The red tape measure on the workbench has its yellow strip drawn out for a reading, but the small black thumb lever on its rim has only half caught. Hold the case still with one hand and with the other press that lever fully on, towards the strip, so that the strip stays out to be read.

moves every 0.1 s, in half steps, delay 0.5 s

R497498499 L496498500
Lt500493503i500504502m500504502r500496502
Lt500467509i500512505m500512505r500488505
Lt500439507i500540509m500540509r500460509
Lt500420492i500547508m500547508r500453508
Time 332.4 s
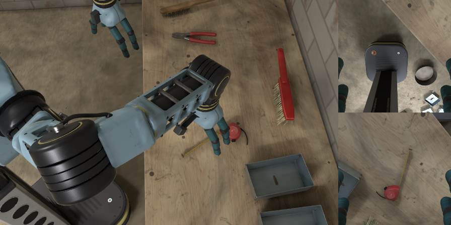C561 R517684341500600500426500567112t519434631i519566631m481566631r481434631e466604289 L459676411500600500574500433112t519566631i519434631m481434631r481566631e392632448

Lt500425476i500544504m500544504r500456504
Lt500453478i500528500m500528500r500472500
Lt500483490i500506500m500508500r500492500
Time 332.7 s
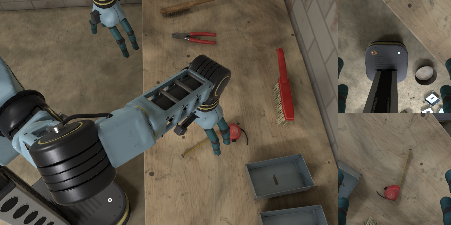C561 R517684341500600500426500567112t519434631i519566631m481566631r481434631e466604289 L459676411500600500574500433112t519565632i519434631m481434631r481566631e392632448

Lt499489492i500508500r500499499
L497500499t496498498i500518495m500503495r500500495
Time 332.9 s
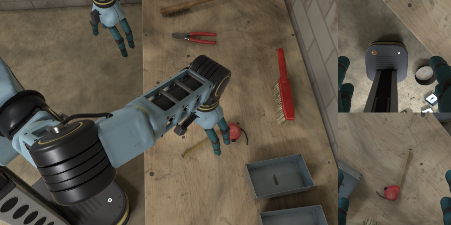C561 R517684341500600500426500567112t519434631i519566631m481566631r481434631e466604289 L459676411500600500574500433077t519538640i519445636m481445636r481555636e392632448

Lt488509501i500518483m500507482r500497482
Lt486515502i500516469m500504469r500495469
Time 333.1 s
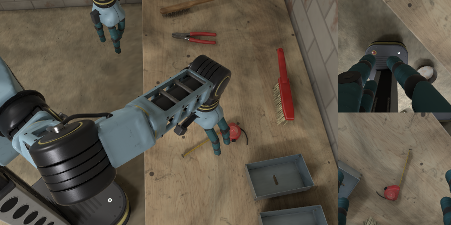C561 R517684341500600500426500567112t519434631i519566631m481566631r481434631e466604289 L459676411500600500574500433000t519486632i519475641m481475641r481525641e392632448

Lt488515501i500513470m500499471r500500470
Lt495510500i500506476m500495480
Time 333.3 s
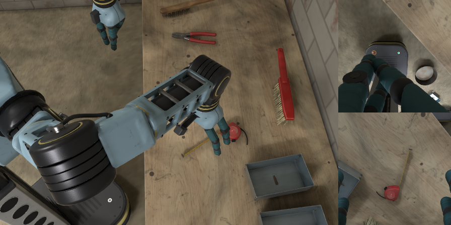C561 R517684341500600500426500567112t519434631i519566631m481566631r481434631e466604289 L459676411500600500574500433000t519481629i519470641m481486640r481514640e392632448

Lt496507500i500499490
Lm500497497r500502495
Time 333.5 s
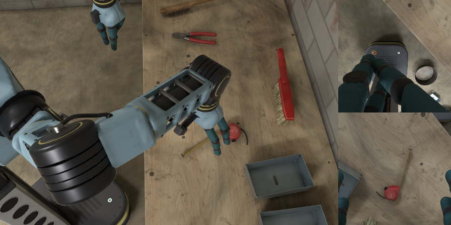C561 R517684341500600500426500567112t519434631i519566631m481566631r481434631e466604289 L459676411500600500574500433000t518481629i519470641m481485640r481514640e392632448

Lt498500500i500499497m500499497r500501498
R497500499 Li500501496m500500497
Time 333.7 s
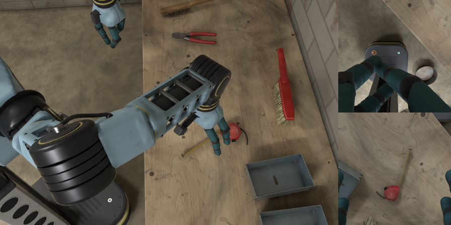C561 R517684341500600500426500567112t519434631i519566631m481566631r481434631e466604289 L459676411500600500574500433000t509488631i519480632m481492628r481510628e392632447

R503502492500496500500 Lt499499500m500500497
R515508479501490497500e513526478 Lt499500501i500502497
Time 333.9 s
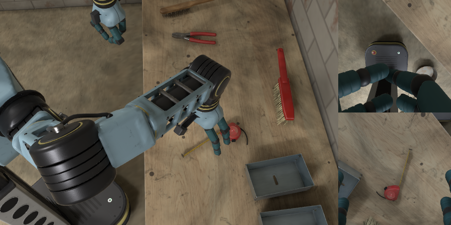C561 R517684341500600500426500567112t519434631i519566631m481566631r481434631e466604289 L459676411500600500574500433000t504497631i519487613m481490611r481511610e392632447

R530520462501482497500e521548461 Li500501499
R543536446499474498500e530572447
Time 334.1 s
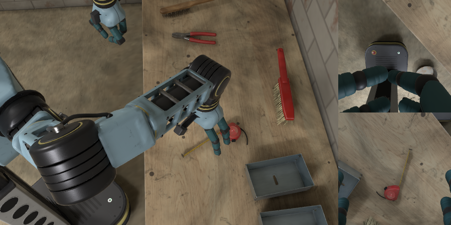C561 R517684341500600500426500567112t519434631i519566631m481566631r481434631e466604289 L459676411500600500574500433000t502500631i519485610m481487609r481512606e392632447

R552556436497466499500e540596445
R556578436493458499500e549620446
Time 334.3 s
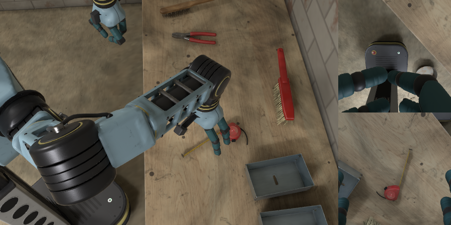C561 R517684341500600500426500567112t519434631i519566631m481566631r481434631e466604289 L459676411500600500574500433000t502499631i519486607m481488607r481512606e392632447

R556602445489448500500e558642457
R553624466484436502500e566660478
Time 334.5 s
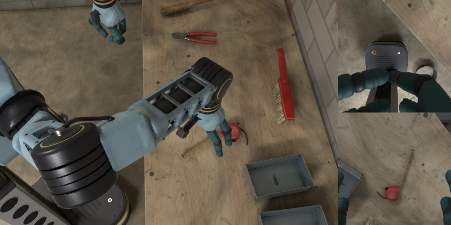C561 R518685340500600500424500565112t519434631i519566631m481566631r481434631e466605288 L459676411500600500574500433000t501499632i519487606m481488606r481512606e392632447

R549638493477426503500e571672504
R544644528472418500500e575672537
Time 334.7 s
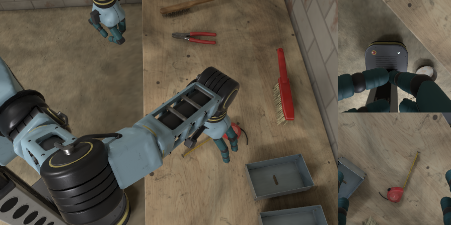C561 R522688335500600501420500560112t519434631i519566631m481566631r481434631e468610284 L459676411500600500574500433000t501499632i519487606m481487605r481512606e392632447

R539634564467410498500e573666570
R534616596462406496500e571648601
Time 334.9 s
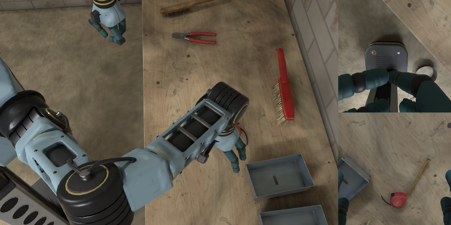C561 R527694330500600500413500550112t519434631i519566631m481566631r481434631e471618279 L459676411500600500574500433000t501499632i519487606m481487605r481512606e392632447

R530586624458404491500e563626623
R529552646456406483500e554600640
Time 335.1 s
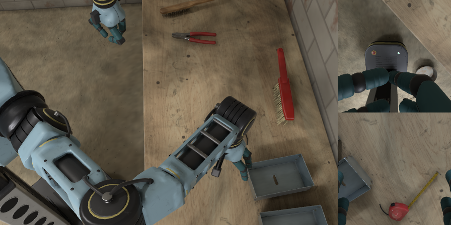C561 R531704326499600496406501534112t519434631i519566631m481566631r481434631e476630276 L459676411500600500574500433000t501499632i519487606m481487605r481512606e392632448

R525518654455412479500e543570644
R519492650458420476500
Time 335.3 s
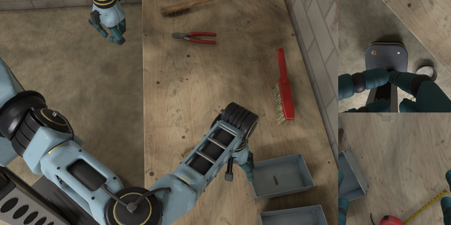C561 R535716328500599489401501512112t519434631i519566631m481566631r481434631e482644278 L459676411500600500574500433000t501499632i519487606m481487605r481512606e392632448

R514474637462432474500
R510464615469446476500
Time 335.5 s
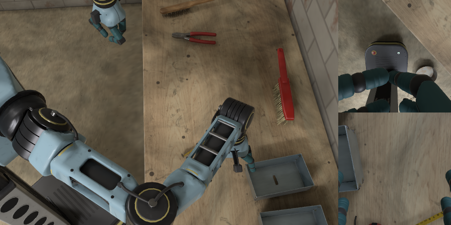C561 R538725335504598480401501487112t519434631i519566631m481566631r481434631e488657284 L459676411500600500574500433000t501499632i519487606m481487605r481512606e392632448

R504466585477462479500
R500476554486476486500
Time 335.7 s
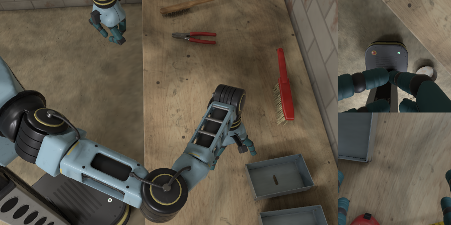C561 R541730346514595471408501461112t519434631i519566631m481566631r481434631e492666295 L459676411500600500574500433000t501499632i519487606m481487605r481512606e392632448

R498486527
hold
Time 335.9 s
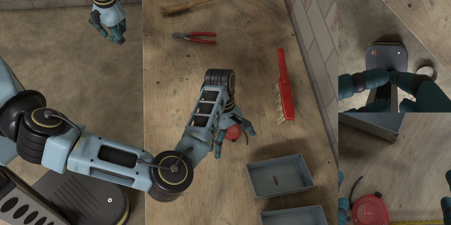C561 R543729358526590464418500442112t519434631i519566631m481566631r481434631e496670306 L459676411500600500574500433000t501499632i519487606m481487605r481512606e392632448

hold
hold
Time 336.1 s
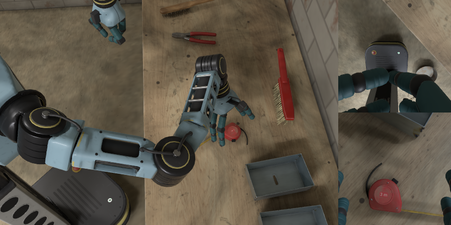C561 R544726367536585461428500431112t519434631i519566631m481566631r481434631e497672315 L459676411500600500574500433000t501499632i519487606m481487605r481512606e392632447

hold
hold
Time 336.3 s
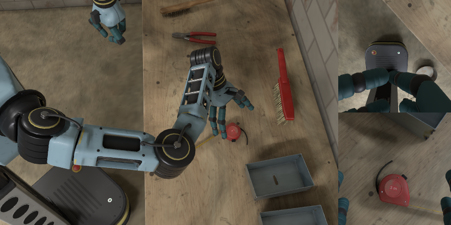C561 R545725371542582460432499427112t519434631i519566631m481566631r481434631e497672320 L459676411500600500574500433000t501499632i519487606m481487605r481512606e392632447

hold
R496496500
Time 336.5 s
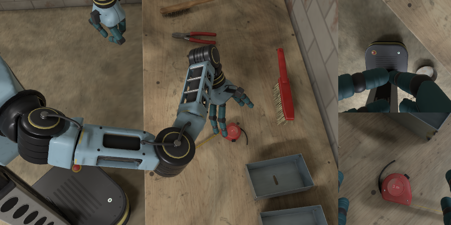C561 R545724372543581461433500426112t519434631i519566631m481566631r481434631e497672321 L459676411500600500574500433000t501499632i519487606m481487605r481512606e392632447

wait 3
R500512494499500498500
R504528490
R507546484
R507556484
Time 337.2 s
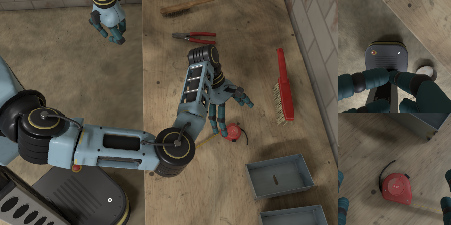C561 R545724372543581461433500426112t519434631i519566631m481566631r481434631e497672321 L459676411500600500574500433000t501499632i519487606m481487605r481512606e392632447

R506558487
R503554490
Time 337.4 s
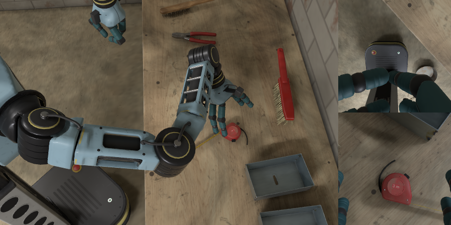C561 R545724372543581461433500426112t519434631i519566631m481566631r481434631e497672321 L459676411500600500574500433000t501499632i519487606m481487605r481512606e392632447

R500544496
R499534496
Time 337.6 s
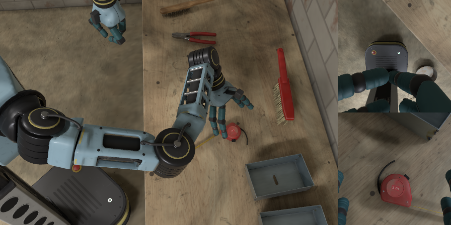C561 R545727371544581460433500426112t519434631i519566631m481566631r481434631e497673320 L459676411500600500574500433000t501499632i519487606m481487605r481512606e392632447

R497520499
hold
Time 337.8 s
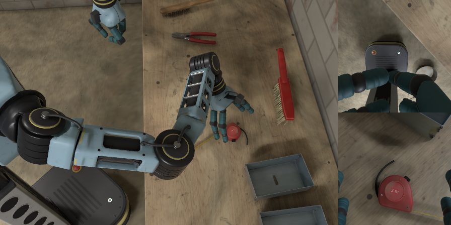C561 R546731369544581460433500426112t519434631i519566631m481566631r481434631e497674320 L459676411500600500574500433000t501499632i519487606m481487605r481512606e392632447

hold
hold
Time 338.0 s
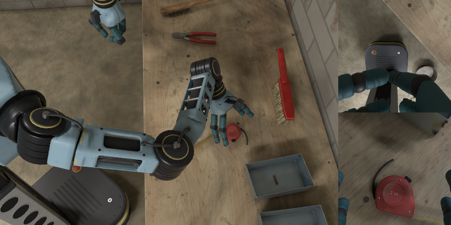C561 R547736369543581460433500426112t519434631i519566631m481566631r481434631e496675320 L459676411500600500574500433000t501499632i519487606m481487605r481512606e392632447

hold
Rm500498499r500502499
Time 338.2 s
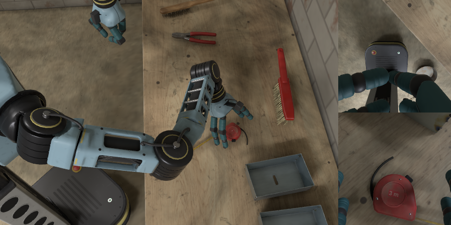C561 R547739369544581460433500426112t519434631i519566631m481566631r481434631e496676321 L459676411500600500574500433000t501499632i519487606m481487605r481512606e392632447

Rm500493501r500507501
Rm500480505r500520505
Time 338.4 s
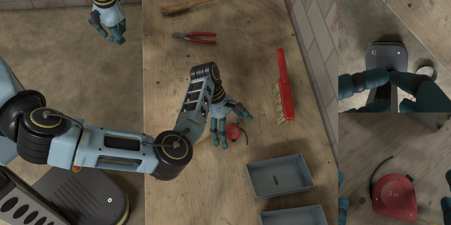C561 R547739369544581460433500426112t519434631i519566631m481566631r481434631e496677321 L459676411500600500574500433000t501499632i519487606m481487605r481512606e392632447

Rm500480504r500520504
Rm500480503r500520503
Rm500480502r500520502
Rm500480500r500520500
Rm500480499r500520499
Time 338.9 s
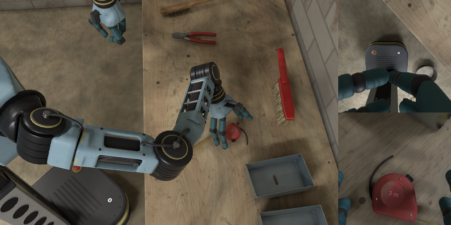C561 R547739369544581460433500426112t519434631i519566631m481562631r481438631e496677321 L459676411500600500574500433000t501499632i519487606m481487605r481512606e392632447

Rm500480498r500520498
Rm500480497r500520497
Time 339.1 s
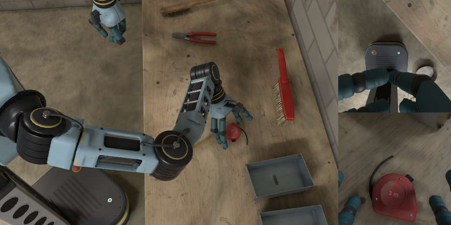C561 R547739369544581460433500426112t519434631i519566631m481549635r481451635e496677321 L459676411500600500574500433000t501499632i519487606m481487605r481512606e392632447

hold
hold
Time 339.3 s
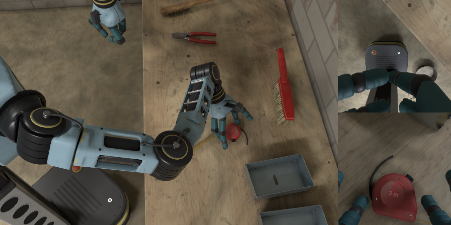C561 R547739369544581460433500426112t519434631i519566631m481539636r481461636e496677321 L459676411500600500574500433000t501499632i519487606m481487605r481512606e392632447

R496498501500508500500
R493496503500518500500
R484496509500530500500
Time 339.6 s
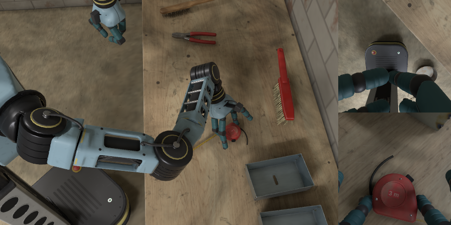C561 R547739369544581460433500426112t519434631i519566631m481533636r481467636e496677321 L459676411500600500574500433000t501499632i519487606m481487605r481512606e392632447

R476496514499540498500 L498502501
R461496522499546498500 L502514495502494495500
R451496528500548500500 L506530489504490490500
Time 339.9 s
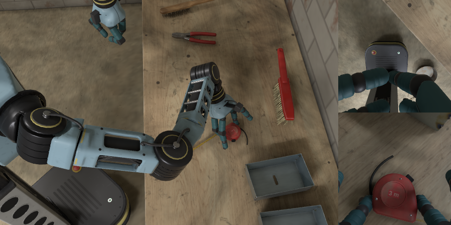C561 R547739369544581460433500426112t519434631i519566631m481532636r481467636e496677321 L459676411500600500574500433000t501499632i519487606m481487605r481512606e392632447

R439496535500548500500e489502565 L511548480508482482500
R432496540500548500500e489496565 L516562476510478477500
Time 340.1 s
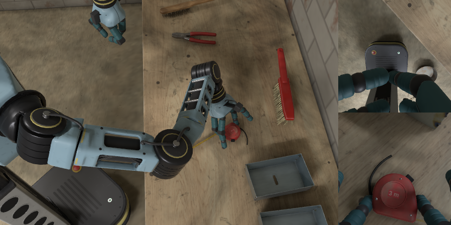C561 R546739369541581458429500429112t519434631i519566631m481532636r481467636e496677322 L459676411500600500574500433000t501499632i519487606m481487605r481512606e392632447

R423496544500548500500e489492565 L519572473511474474500
R418498548500550500500e486494566 L518574471510472472500
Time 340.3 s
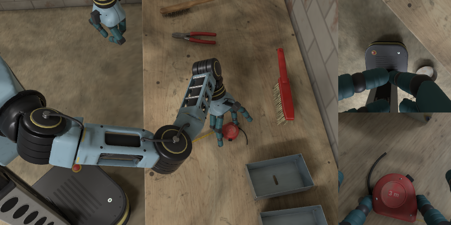C561 R545739370537581454422500438112t519434631i519566631m481532636r481467636e495678325 L459677411500600500574500433000t501499632i519487606m481487605r481512606e392632447

R411498551500550500500e484492562 L518574471510472472500
R407496553500550500500e484488562 L516574470510474472500
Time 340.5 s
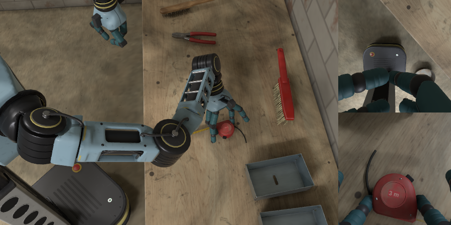C561 R541739372530581449414500449112t519434631i519566631m481532636r481467636e495679330 L460679410503600502576499435000t501499632i519487606m481487605r481513606e392633447

R405496553500548500500e484484556 L514574471512474471500
R405496553500548500500e482486557 L515574472512474471500
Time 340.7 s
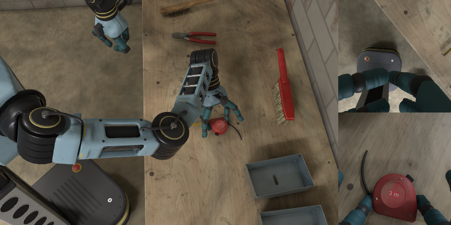C561 R535739375523581446408500461112t519434631i519566631m481532636r481467636e494679334 L462684408509599505580496440000t501499632i519487606m481487605r481513606e392634448

R405498553500550500500e481484555 L513572473512472471500
R404498552501550502500e482486551 L514570475510472472500
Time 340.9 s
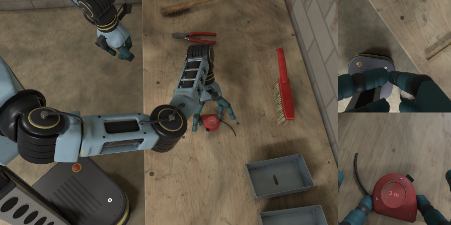C561 R529739379516581443404500474112t519434631i519566631m481532636r481467636e493678339 L464690406515598509584492446000t501499632i519487606m481487605r481513606e393635447

R410498549501550502500e482484546 L512570476512472471500
R413498546501550502500e483486539 L513570478512472471500
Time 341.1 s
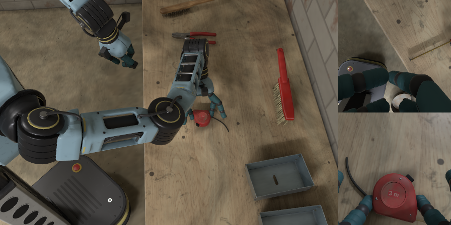C561 R521739383508581442401501487112t519434631i519566631m481532636r481467636e492678344 L465696404522597513587487452000t501499632i519487606m481487605r481513606e395636446

R420498543501550502500e486488534 L513570480512472471500
R427498538501550502500e489490526 L514568481512474471500
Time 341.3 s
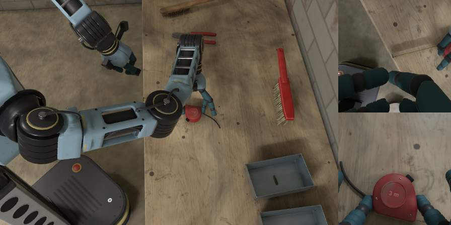C561 R514739388501581441400501500112t519434631i519566631m481532636r481467636e491676348 L467702402528594519589482458000t501499632i519487606m481487605r481513606e397637444

R438498534502550499500e493494520 L513568484512474471500e528554452
R447500528502548499500e497496508 L514568486510474472500e526570457
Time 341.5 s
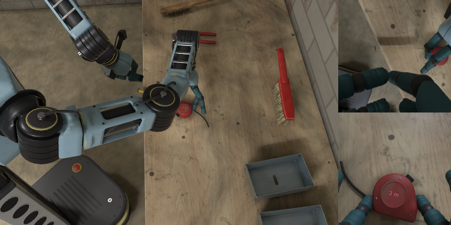C561 R506739392493581441401501513112t519434631i519566631m481532636r481467636e490675352 L468708400533591524591477465000t501499632i519487606m481487605r481513606e399639442

R459500521503544501500 L514568488509480479500e517582467
R471500514501540502500 L516566491505488485500e511586474
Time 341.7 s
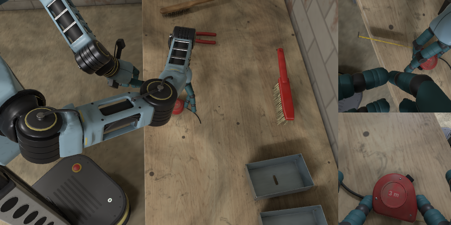C561 R500739395485581443404501527112t519434631i519566631m481532636r481467636e488674355 L470714399538588530591471471000t501499632i519487606m481487605r481513606e401641438

R483500507501532502500 L515558494503494492500e502580484
R491500504500524500500 L512548497e499568487
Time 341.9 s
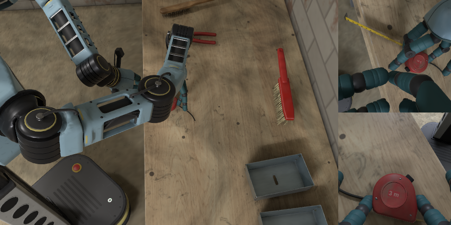C561 R494739399477581446408501540112t519434631i519566631m481532636r481467636e488673357 L471719397542584536591465477000t501499632i519487606m481487605r481513606e404643435

R494500500500516500500 L506530500e496548495
L503516501
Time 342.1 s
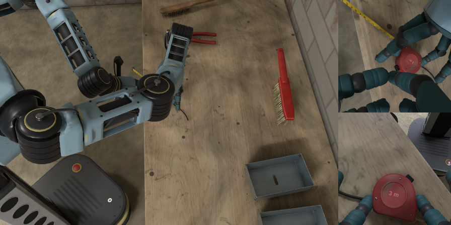C561 R490739401471581449414501551112t519434631i519566631m481532636r481467636e487673358 L473725397545579541589459482000t501499632i519487606m481487605r481513606e407648431

hold
hold
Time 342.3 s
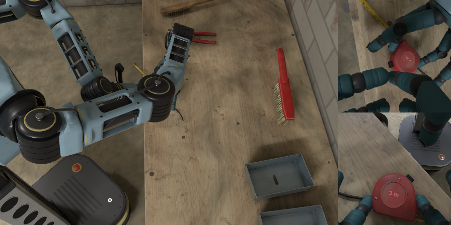C561 R488740402465581453420501560112t519434631i519566631m481532636r481467636e487673357 L474730396546577544588456484000t501499632i519487606m481487605r481513606e408655429

hold
hold
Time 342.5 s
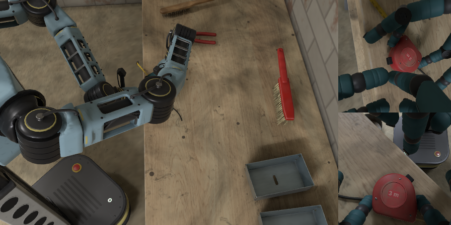C561 R487740403462581455424500565112t519434631i519566631m481532636r481467636e488673356 L476734395546577544588455485000t501499632i519487606m481487605r481513606e408661427

hold
hold
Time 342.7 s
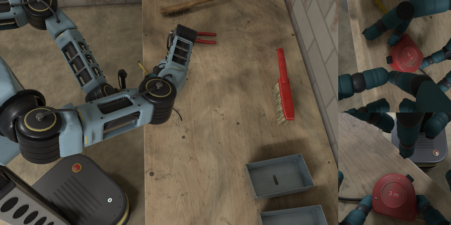C561 R487740403461581456426501567112t519434631i519566631m481532636r481467636e488673356 L476735395547577544588455485000t501499632i519487606m481487605r481513606e407663427

L496496500
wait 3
L500514500
L505530502
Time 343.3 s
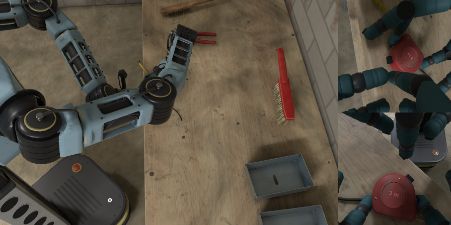C561 R487740403461581456426500567112t519434631i519566631m481532636r481467636e488673356 L476735396547576544588455485000t501499632i519487606m481487605r481513606e407664427

L507538501
L508538503e496534491
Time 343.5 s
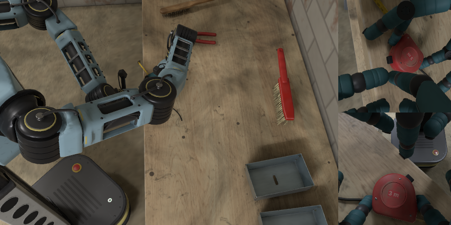C561 R487740403461581456426500567112t519434631i519566631m481532636r481467636e488673356 L476735395547576544588455485000t501499632i519487606m481487605r481513606e407664427

L507530506e494534496
L504522509e491530504
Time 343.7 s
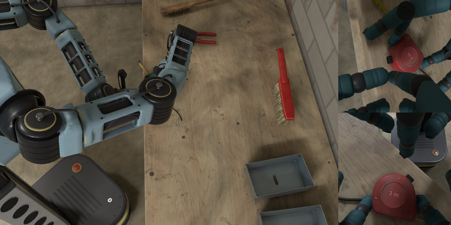C561 R487740403461581456426500567112t519434631i519566631m481532636r481467636e488673356 L476735395547576544588455485000t501499632i519487606m481487605r481513606e407664427

L501512513
L499506513
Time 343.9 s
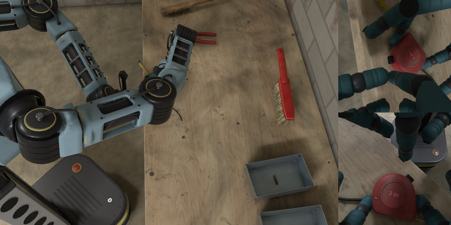C561 R487740403461581456426500567112t519434631i519566631m481532636r481467636e488673356 L476738396547577545588455485000t501499632i519487606m481487605r481513606e407665427

L497502514
L496500512
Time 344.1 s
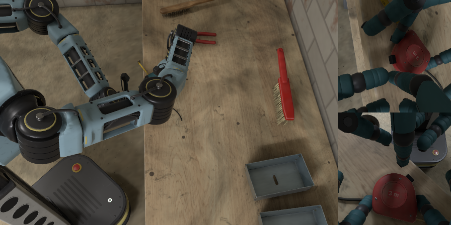C561 R487740403461581456426500567112t519434631i519566631m481532636r481467636e488673356 L477741396547577545588455485000t501499632i519487606m481487605r481513606e407667426

L498500512
L497500510
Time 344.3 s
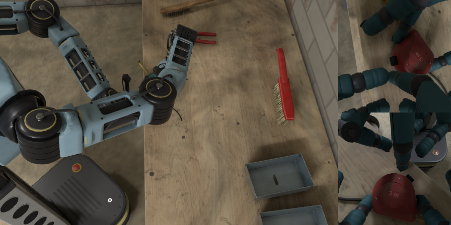C561 R487740403461581456426500567112t519434631i519566631m481532636r481467636e488673356 L478743397546577544588455485000t501499632i519487606m481487605r481513606e407670426

Lt500501500
hold
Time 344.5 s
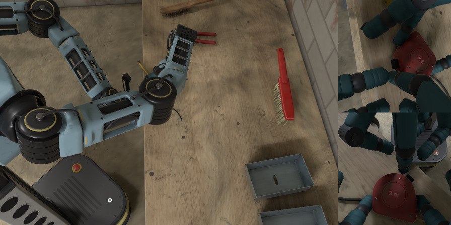C561 R487740403461581456426500567112t519434631i519566631m481532636r481467636e488673356 L478743398547577544588455485000t501499632i519487606m481487605r481513606e406670426

hold
L495496493
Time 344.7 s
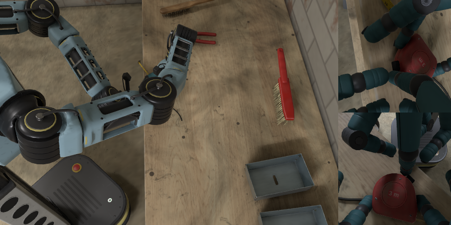C561 R487740403461581456426500567112t519434631i519566631m481532636r481467636e488673356 L478743399547577544588455485000t501499632i519487606m481487605r481513606e406670427

L492492486
L488482486
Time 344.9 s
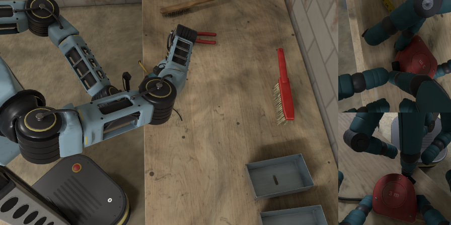C561 R487740403461581456426500567112t519434631i519566631m481532636r481467636e488673356 L478743399547577544588455485000t501499632i519487606m481487605r481513606e406670427

R497498499500498500500 L484470487
R499498498500490500500 L480454489
R501498497500480500500 L476442488
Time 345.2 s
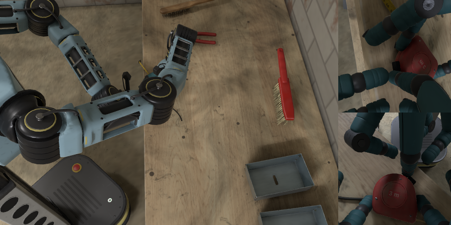C561 R487740403461581457426500567112t519434631i519566631m481532636r481467636e488673356 L478743399547577544588455485000t501499632i519487606m481487605r481513606e406670428

R510498492500468500500 L472434485
R518498486500460500500 L470432484
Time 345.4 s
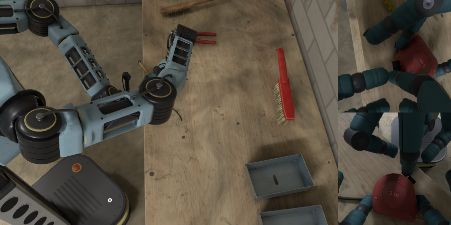C561 R487740403461581456426500567112t519434631i519566631m481532636r481467636e488673356 L477743399547577544588455485000t501500632i519487606m481487605r481513606e406670427

R531498481500454500500 L468432480
R543498474499452498500 L468432479
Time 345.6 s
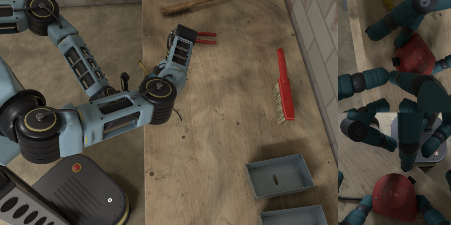C561 R487740403461581456426500567112t519434631i519566631m481532636r481467636e488673356 L476741398547576544588455485000t501500632i519487606m481487605r481513606e406669428

R554498468499450498500 L467434477
R564498461499450498500 L469436476
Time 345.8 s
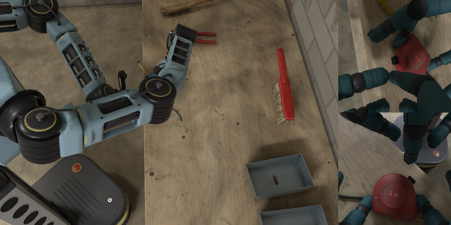C561 R487740403462581455423500564112t519434631i519566631m481532636r481467636e488673356 L475737397547576544588455485000t501500632i519487606m481487605r481513606e406667429

R571498456500450500500 L471440477
R578498453500452500500 L475448480
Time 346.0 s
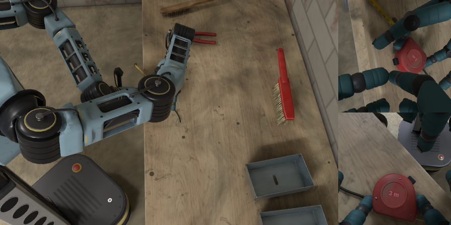C561 R489740402467581451417500556112t519434631i519566631m481532636r481467636e488673357 L473732395547576544588455485000t501500632i519487606m481487605r481513606e406665431

R584496451499452498500 L478458483
R589498447499450498500 L482468488
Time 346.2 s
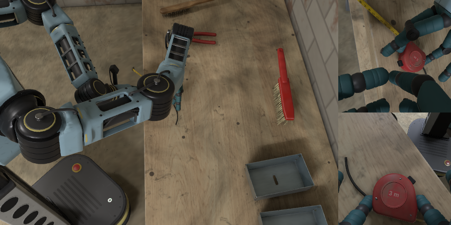C561 R492740400474581448411500545112t519434631i519566631m481532636r481467636e487672358 L470726394547576544588455485000t501500632i519487606m481487605r481513606e406662432

R589496447501450497500
R590496446501450497500 L492490497
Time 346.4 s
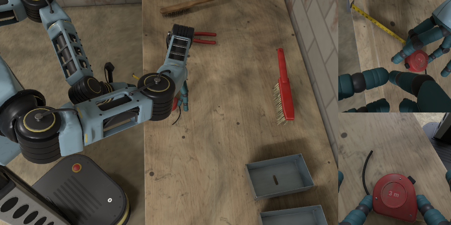C561 R497740397481581444405500532112t519434631i519566631m481532636r481467636e488671357 L468721392547577544588455485000t501500632i519487606m481487605r481513606e406660432

R590498446499450498500
R589498447499450498500
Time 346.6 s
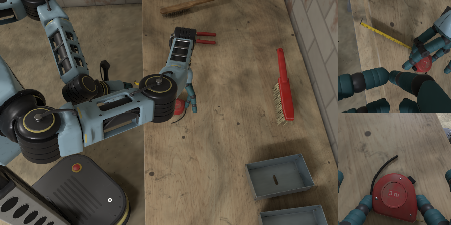C561 R503739393489581443402500519112t519434631i519566631m481532636r481467636e490670355 L466717390547576544588455485000t501500632i519487606m481487605r481513606e406658432

R585498448500450500500
R579498451500450500500
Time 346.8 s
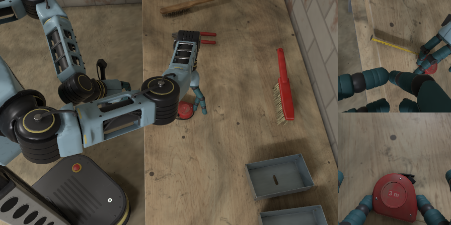C561 R511739389496581441400500506112t519434631i519566631m481532636r481467636e491669352 L465714389547577544588455485000t501500632i519487606m481487605r481513606e406657432

R574498453499450498500
R567498458499452498500
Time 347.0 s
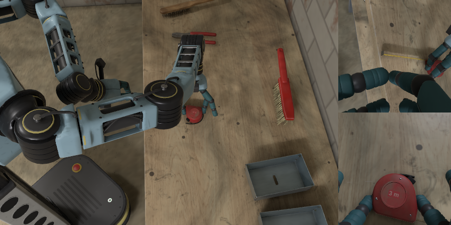C561 R518739385505581442400500492112t519434631i519566631m481532636r481467636e493667349 L464713389547577544588455485000t501500632i519487606m481487605r481513606e406657432

R559498463501452497500
R547498468502452499500
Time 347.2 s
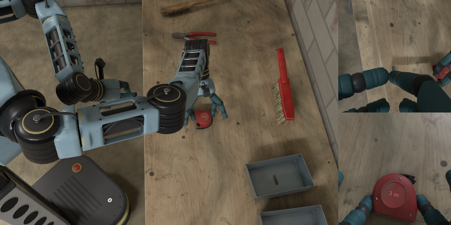C561 R526739381513581443402500478112t519434631i519566631m481532636r481467636e495666345 L464713389547577544588455485000t501500632i519487606m481487605r481513606e406657432

R533498476500454500500
R521498483500460500500
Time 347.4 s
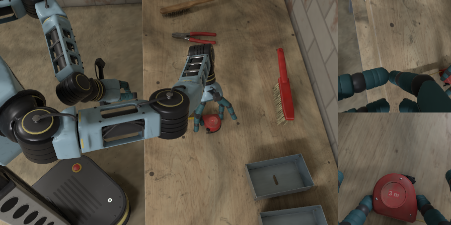C561 R533740377520581445406500465112t519434631i519566631m481532636r481467636e497665341 L464713389547577544588455485000t501500632i519487606m481487605r481513606e406657432

R511498491499468498500
R504498494499476498500
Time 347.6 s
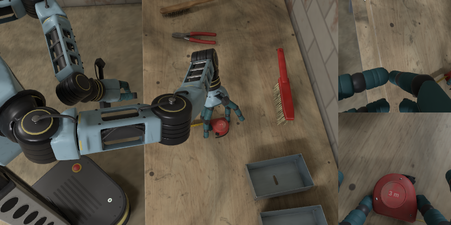C561 R539740373528581448412500453112t519434631i519566631m481532636r481467636e498664337 L464713389547577544588455485000t501500632i519487606m481487605r481513606e406657432

hold
hold
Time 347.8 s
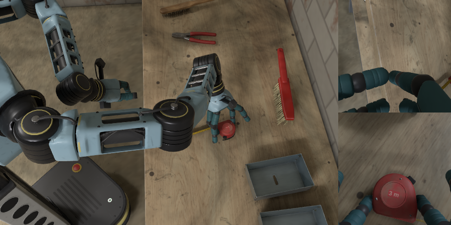C561 R544740371534581453419500442112t519434631i519566631m481532636r481467636e499662332 L464713389547577544588455485000t501500632i519487606m481487605r481513606e406657432

hold
hold
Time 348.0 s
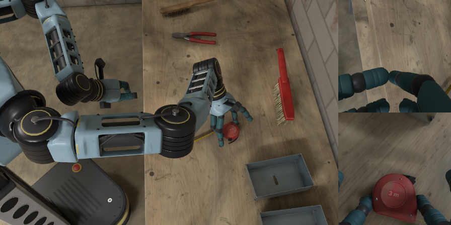C561 R546740369540581457427500432112t519434631i519566631m481532636r481467636e499662328 L464713389547577544588455485000t501500632i519487606m481487605r481513606e406657432

Rm500485498r500515498
Rm500495500r500505500
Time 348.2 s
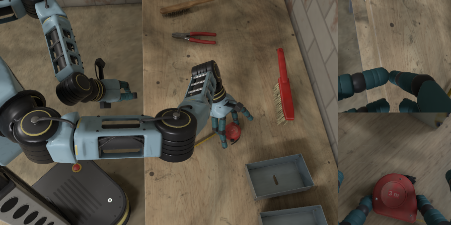C561 R547740369543581460432500427112t519434631i519566631m481532636r481467636e499661326 L464713389547577544588455485000t501500632i519487606m481487605r481513606e406657432

Rm500501500r500499500
Rm500503499r500497499
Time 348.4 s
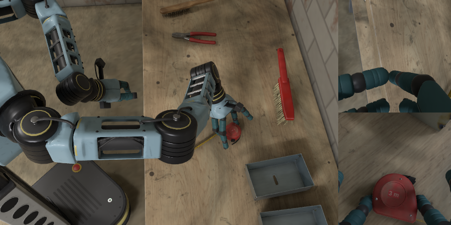C561 R547739369544581461434500425112t519434631i519566631m481532636r481467636e499661325 L464713389547577544588455485000t501500632i519487606m481487605r481513606e406657432

R498484501m500505499r500495499
R496466501m500520494r500480494
R491436506m500526494r500474494
R485414510m500530495r500470495
R476408516m500520498r500481498
R471414520500500500500m500510500
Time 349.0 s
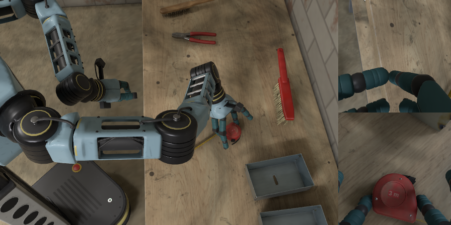C561 R547739369544581461434500425112t519434631i519566631m481534636r481465636e499661325 L464713389547577544588455485000t501500632i519487606m481487605r481513606e406657432

R471432520m500502500r500498500
R475450519
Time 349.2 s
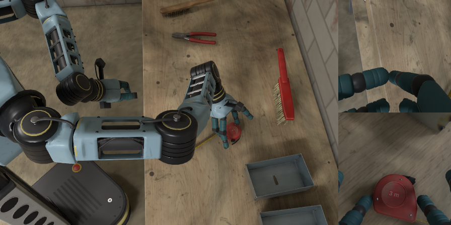C561 R547738369544581461434500425112t519434631i519566631m481539635r481461635e500660325 L464713389547577544588455485000t501500632i519487606m481487605r481513606e406657432

R483470511
hold
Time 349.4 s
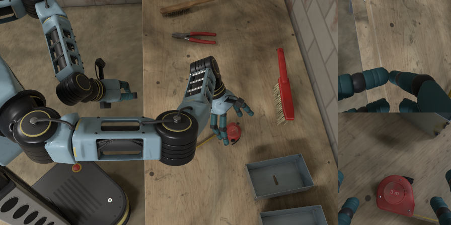C561 R546732370545581462434501425112t519434631i519566631m481557631r481443631e500658323 L464713389547577544588455485000t501500632i519487606m481487605r481513606e406657432

R494492502
hold
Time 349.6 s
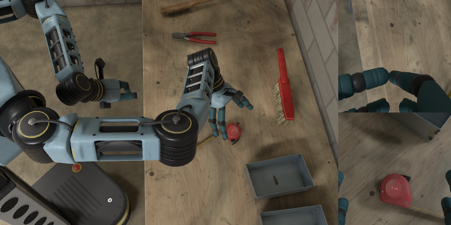C561 R544725371545581462434501425112t519434631i519566631m481567631r481433631e500655322 L464713389547576544588455485000t501500632i519487606m481487605r481513606e406657432

hold
hold
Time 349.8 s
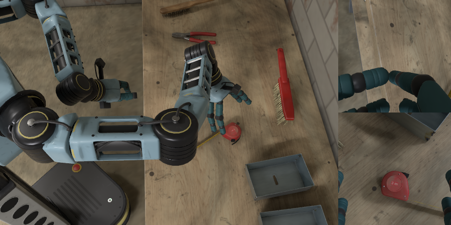C561 R542720373545581462434501425112t519434631i519566631m481567631r481433631e500654322 L464713389547577544588455485000t501500632i519487606m481487605r481513606e406657432

hold
hold
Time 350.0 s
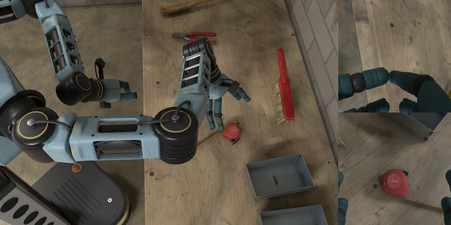C561 R542719373545581462434501425112t519434631i519566631m481566631r481433631e500653322 L464713389547577544588455485000t501500632i519487606m481487605r481513606e406657432

hold
hold
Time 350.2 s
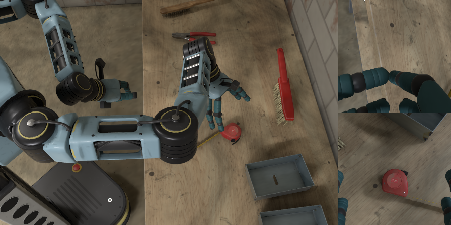C561 R542718373545581462434501425112t519434631i519566631m481566631r481433631e500653323 L464713389547577544588455485000t501500632i519487606m481487605r481513606e406657432

hold
hold
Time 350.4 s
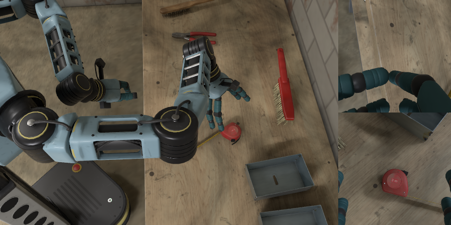C561 R542718373544581462434501425112t519434631i519566631m481566631r481433631e500653323 L464713389547577544588455485000t501500632i519487606m481487605r481513606e406657432

hold
hold
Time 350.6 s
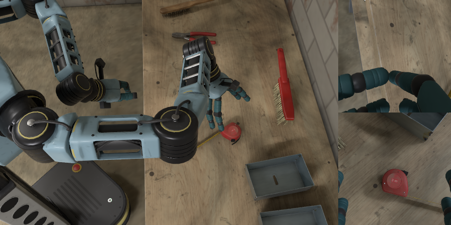C561 R542718374544581462434501425112t519434631i519566631m481566631r481433631e500653323 L464713389547577544588455485000t501500632i519487606m481487605r481513606e406657432

hold
hold
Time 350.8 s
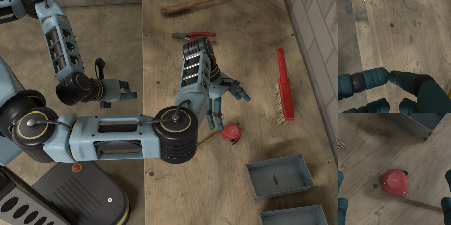C561 R542718373544581462434501425112t519434631i519566631m481566631r481433631e500653323 L464713389547577544588455485000t501500632i519487606m481487605r481513606e406657432

done
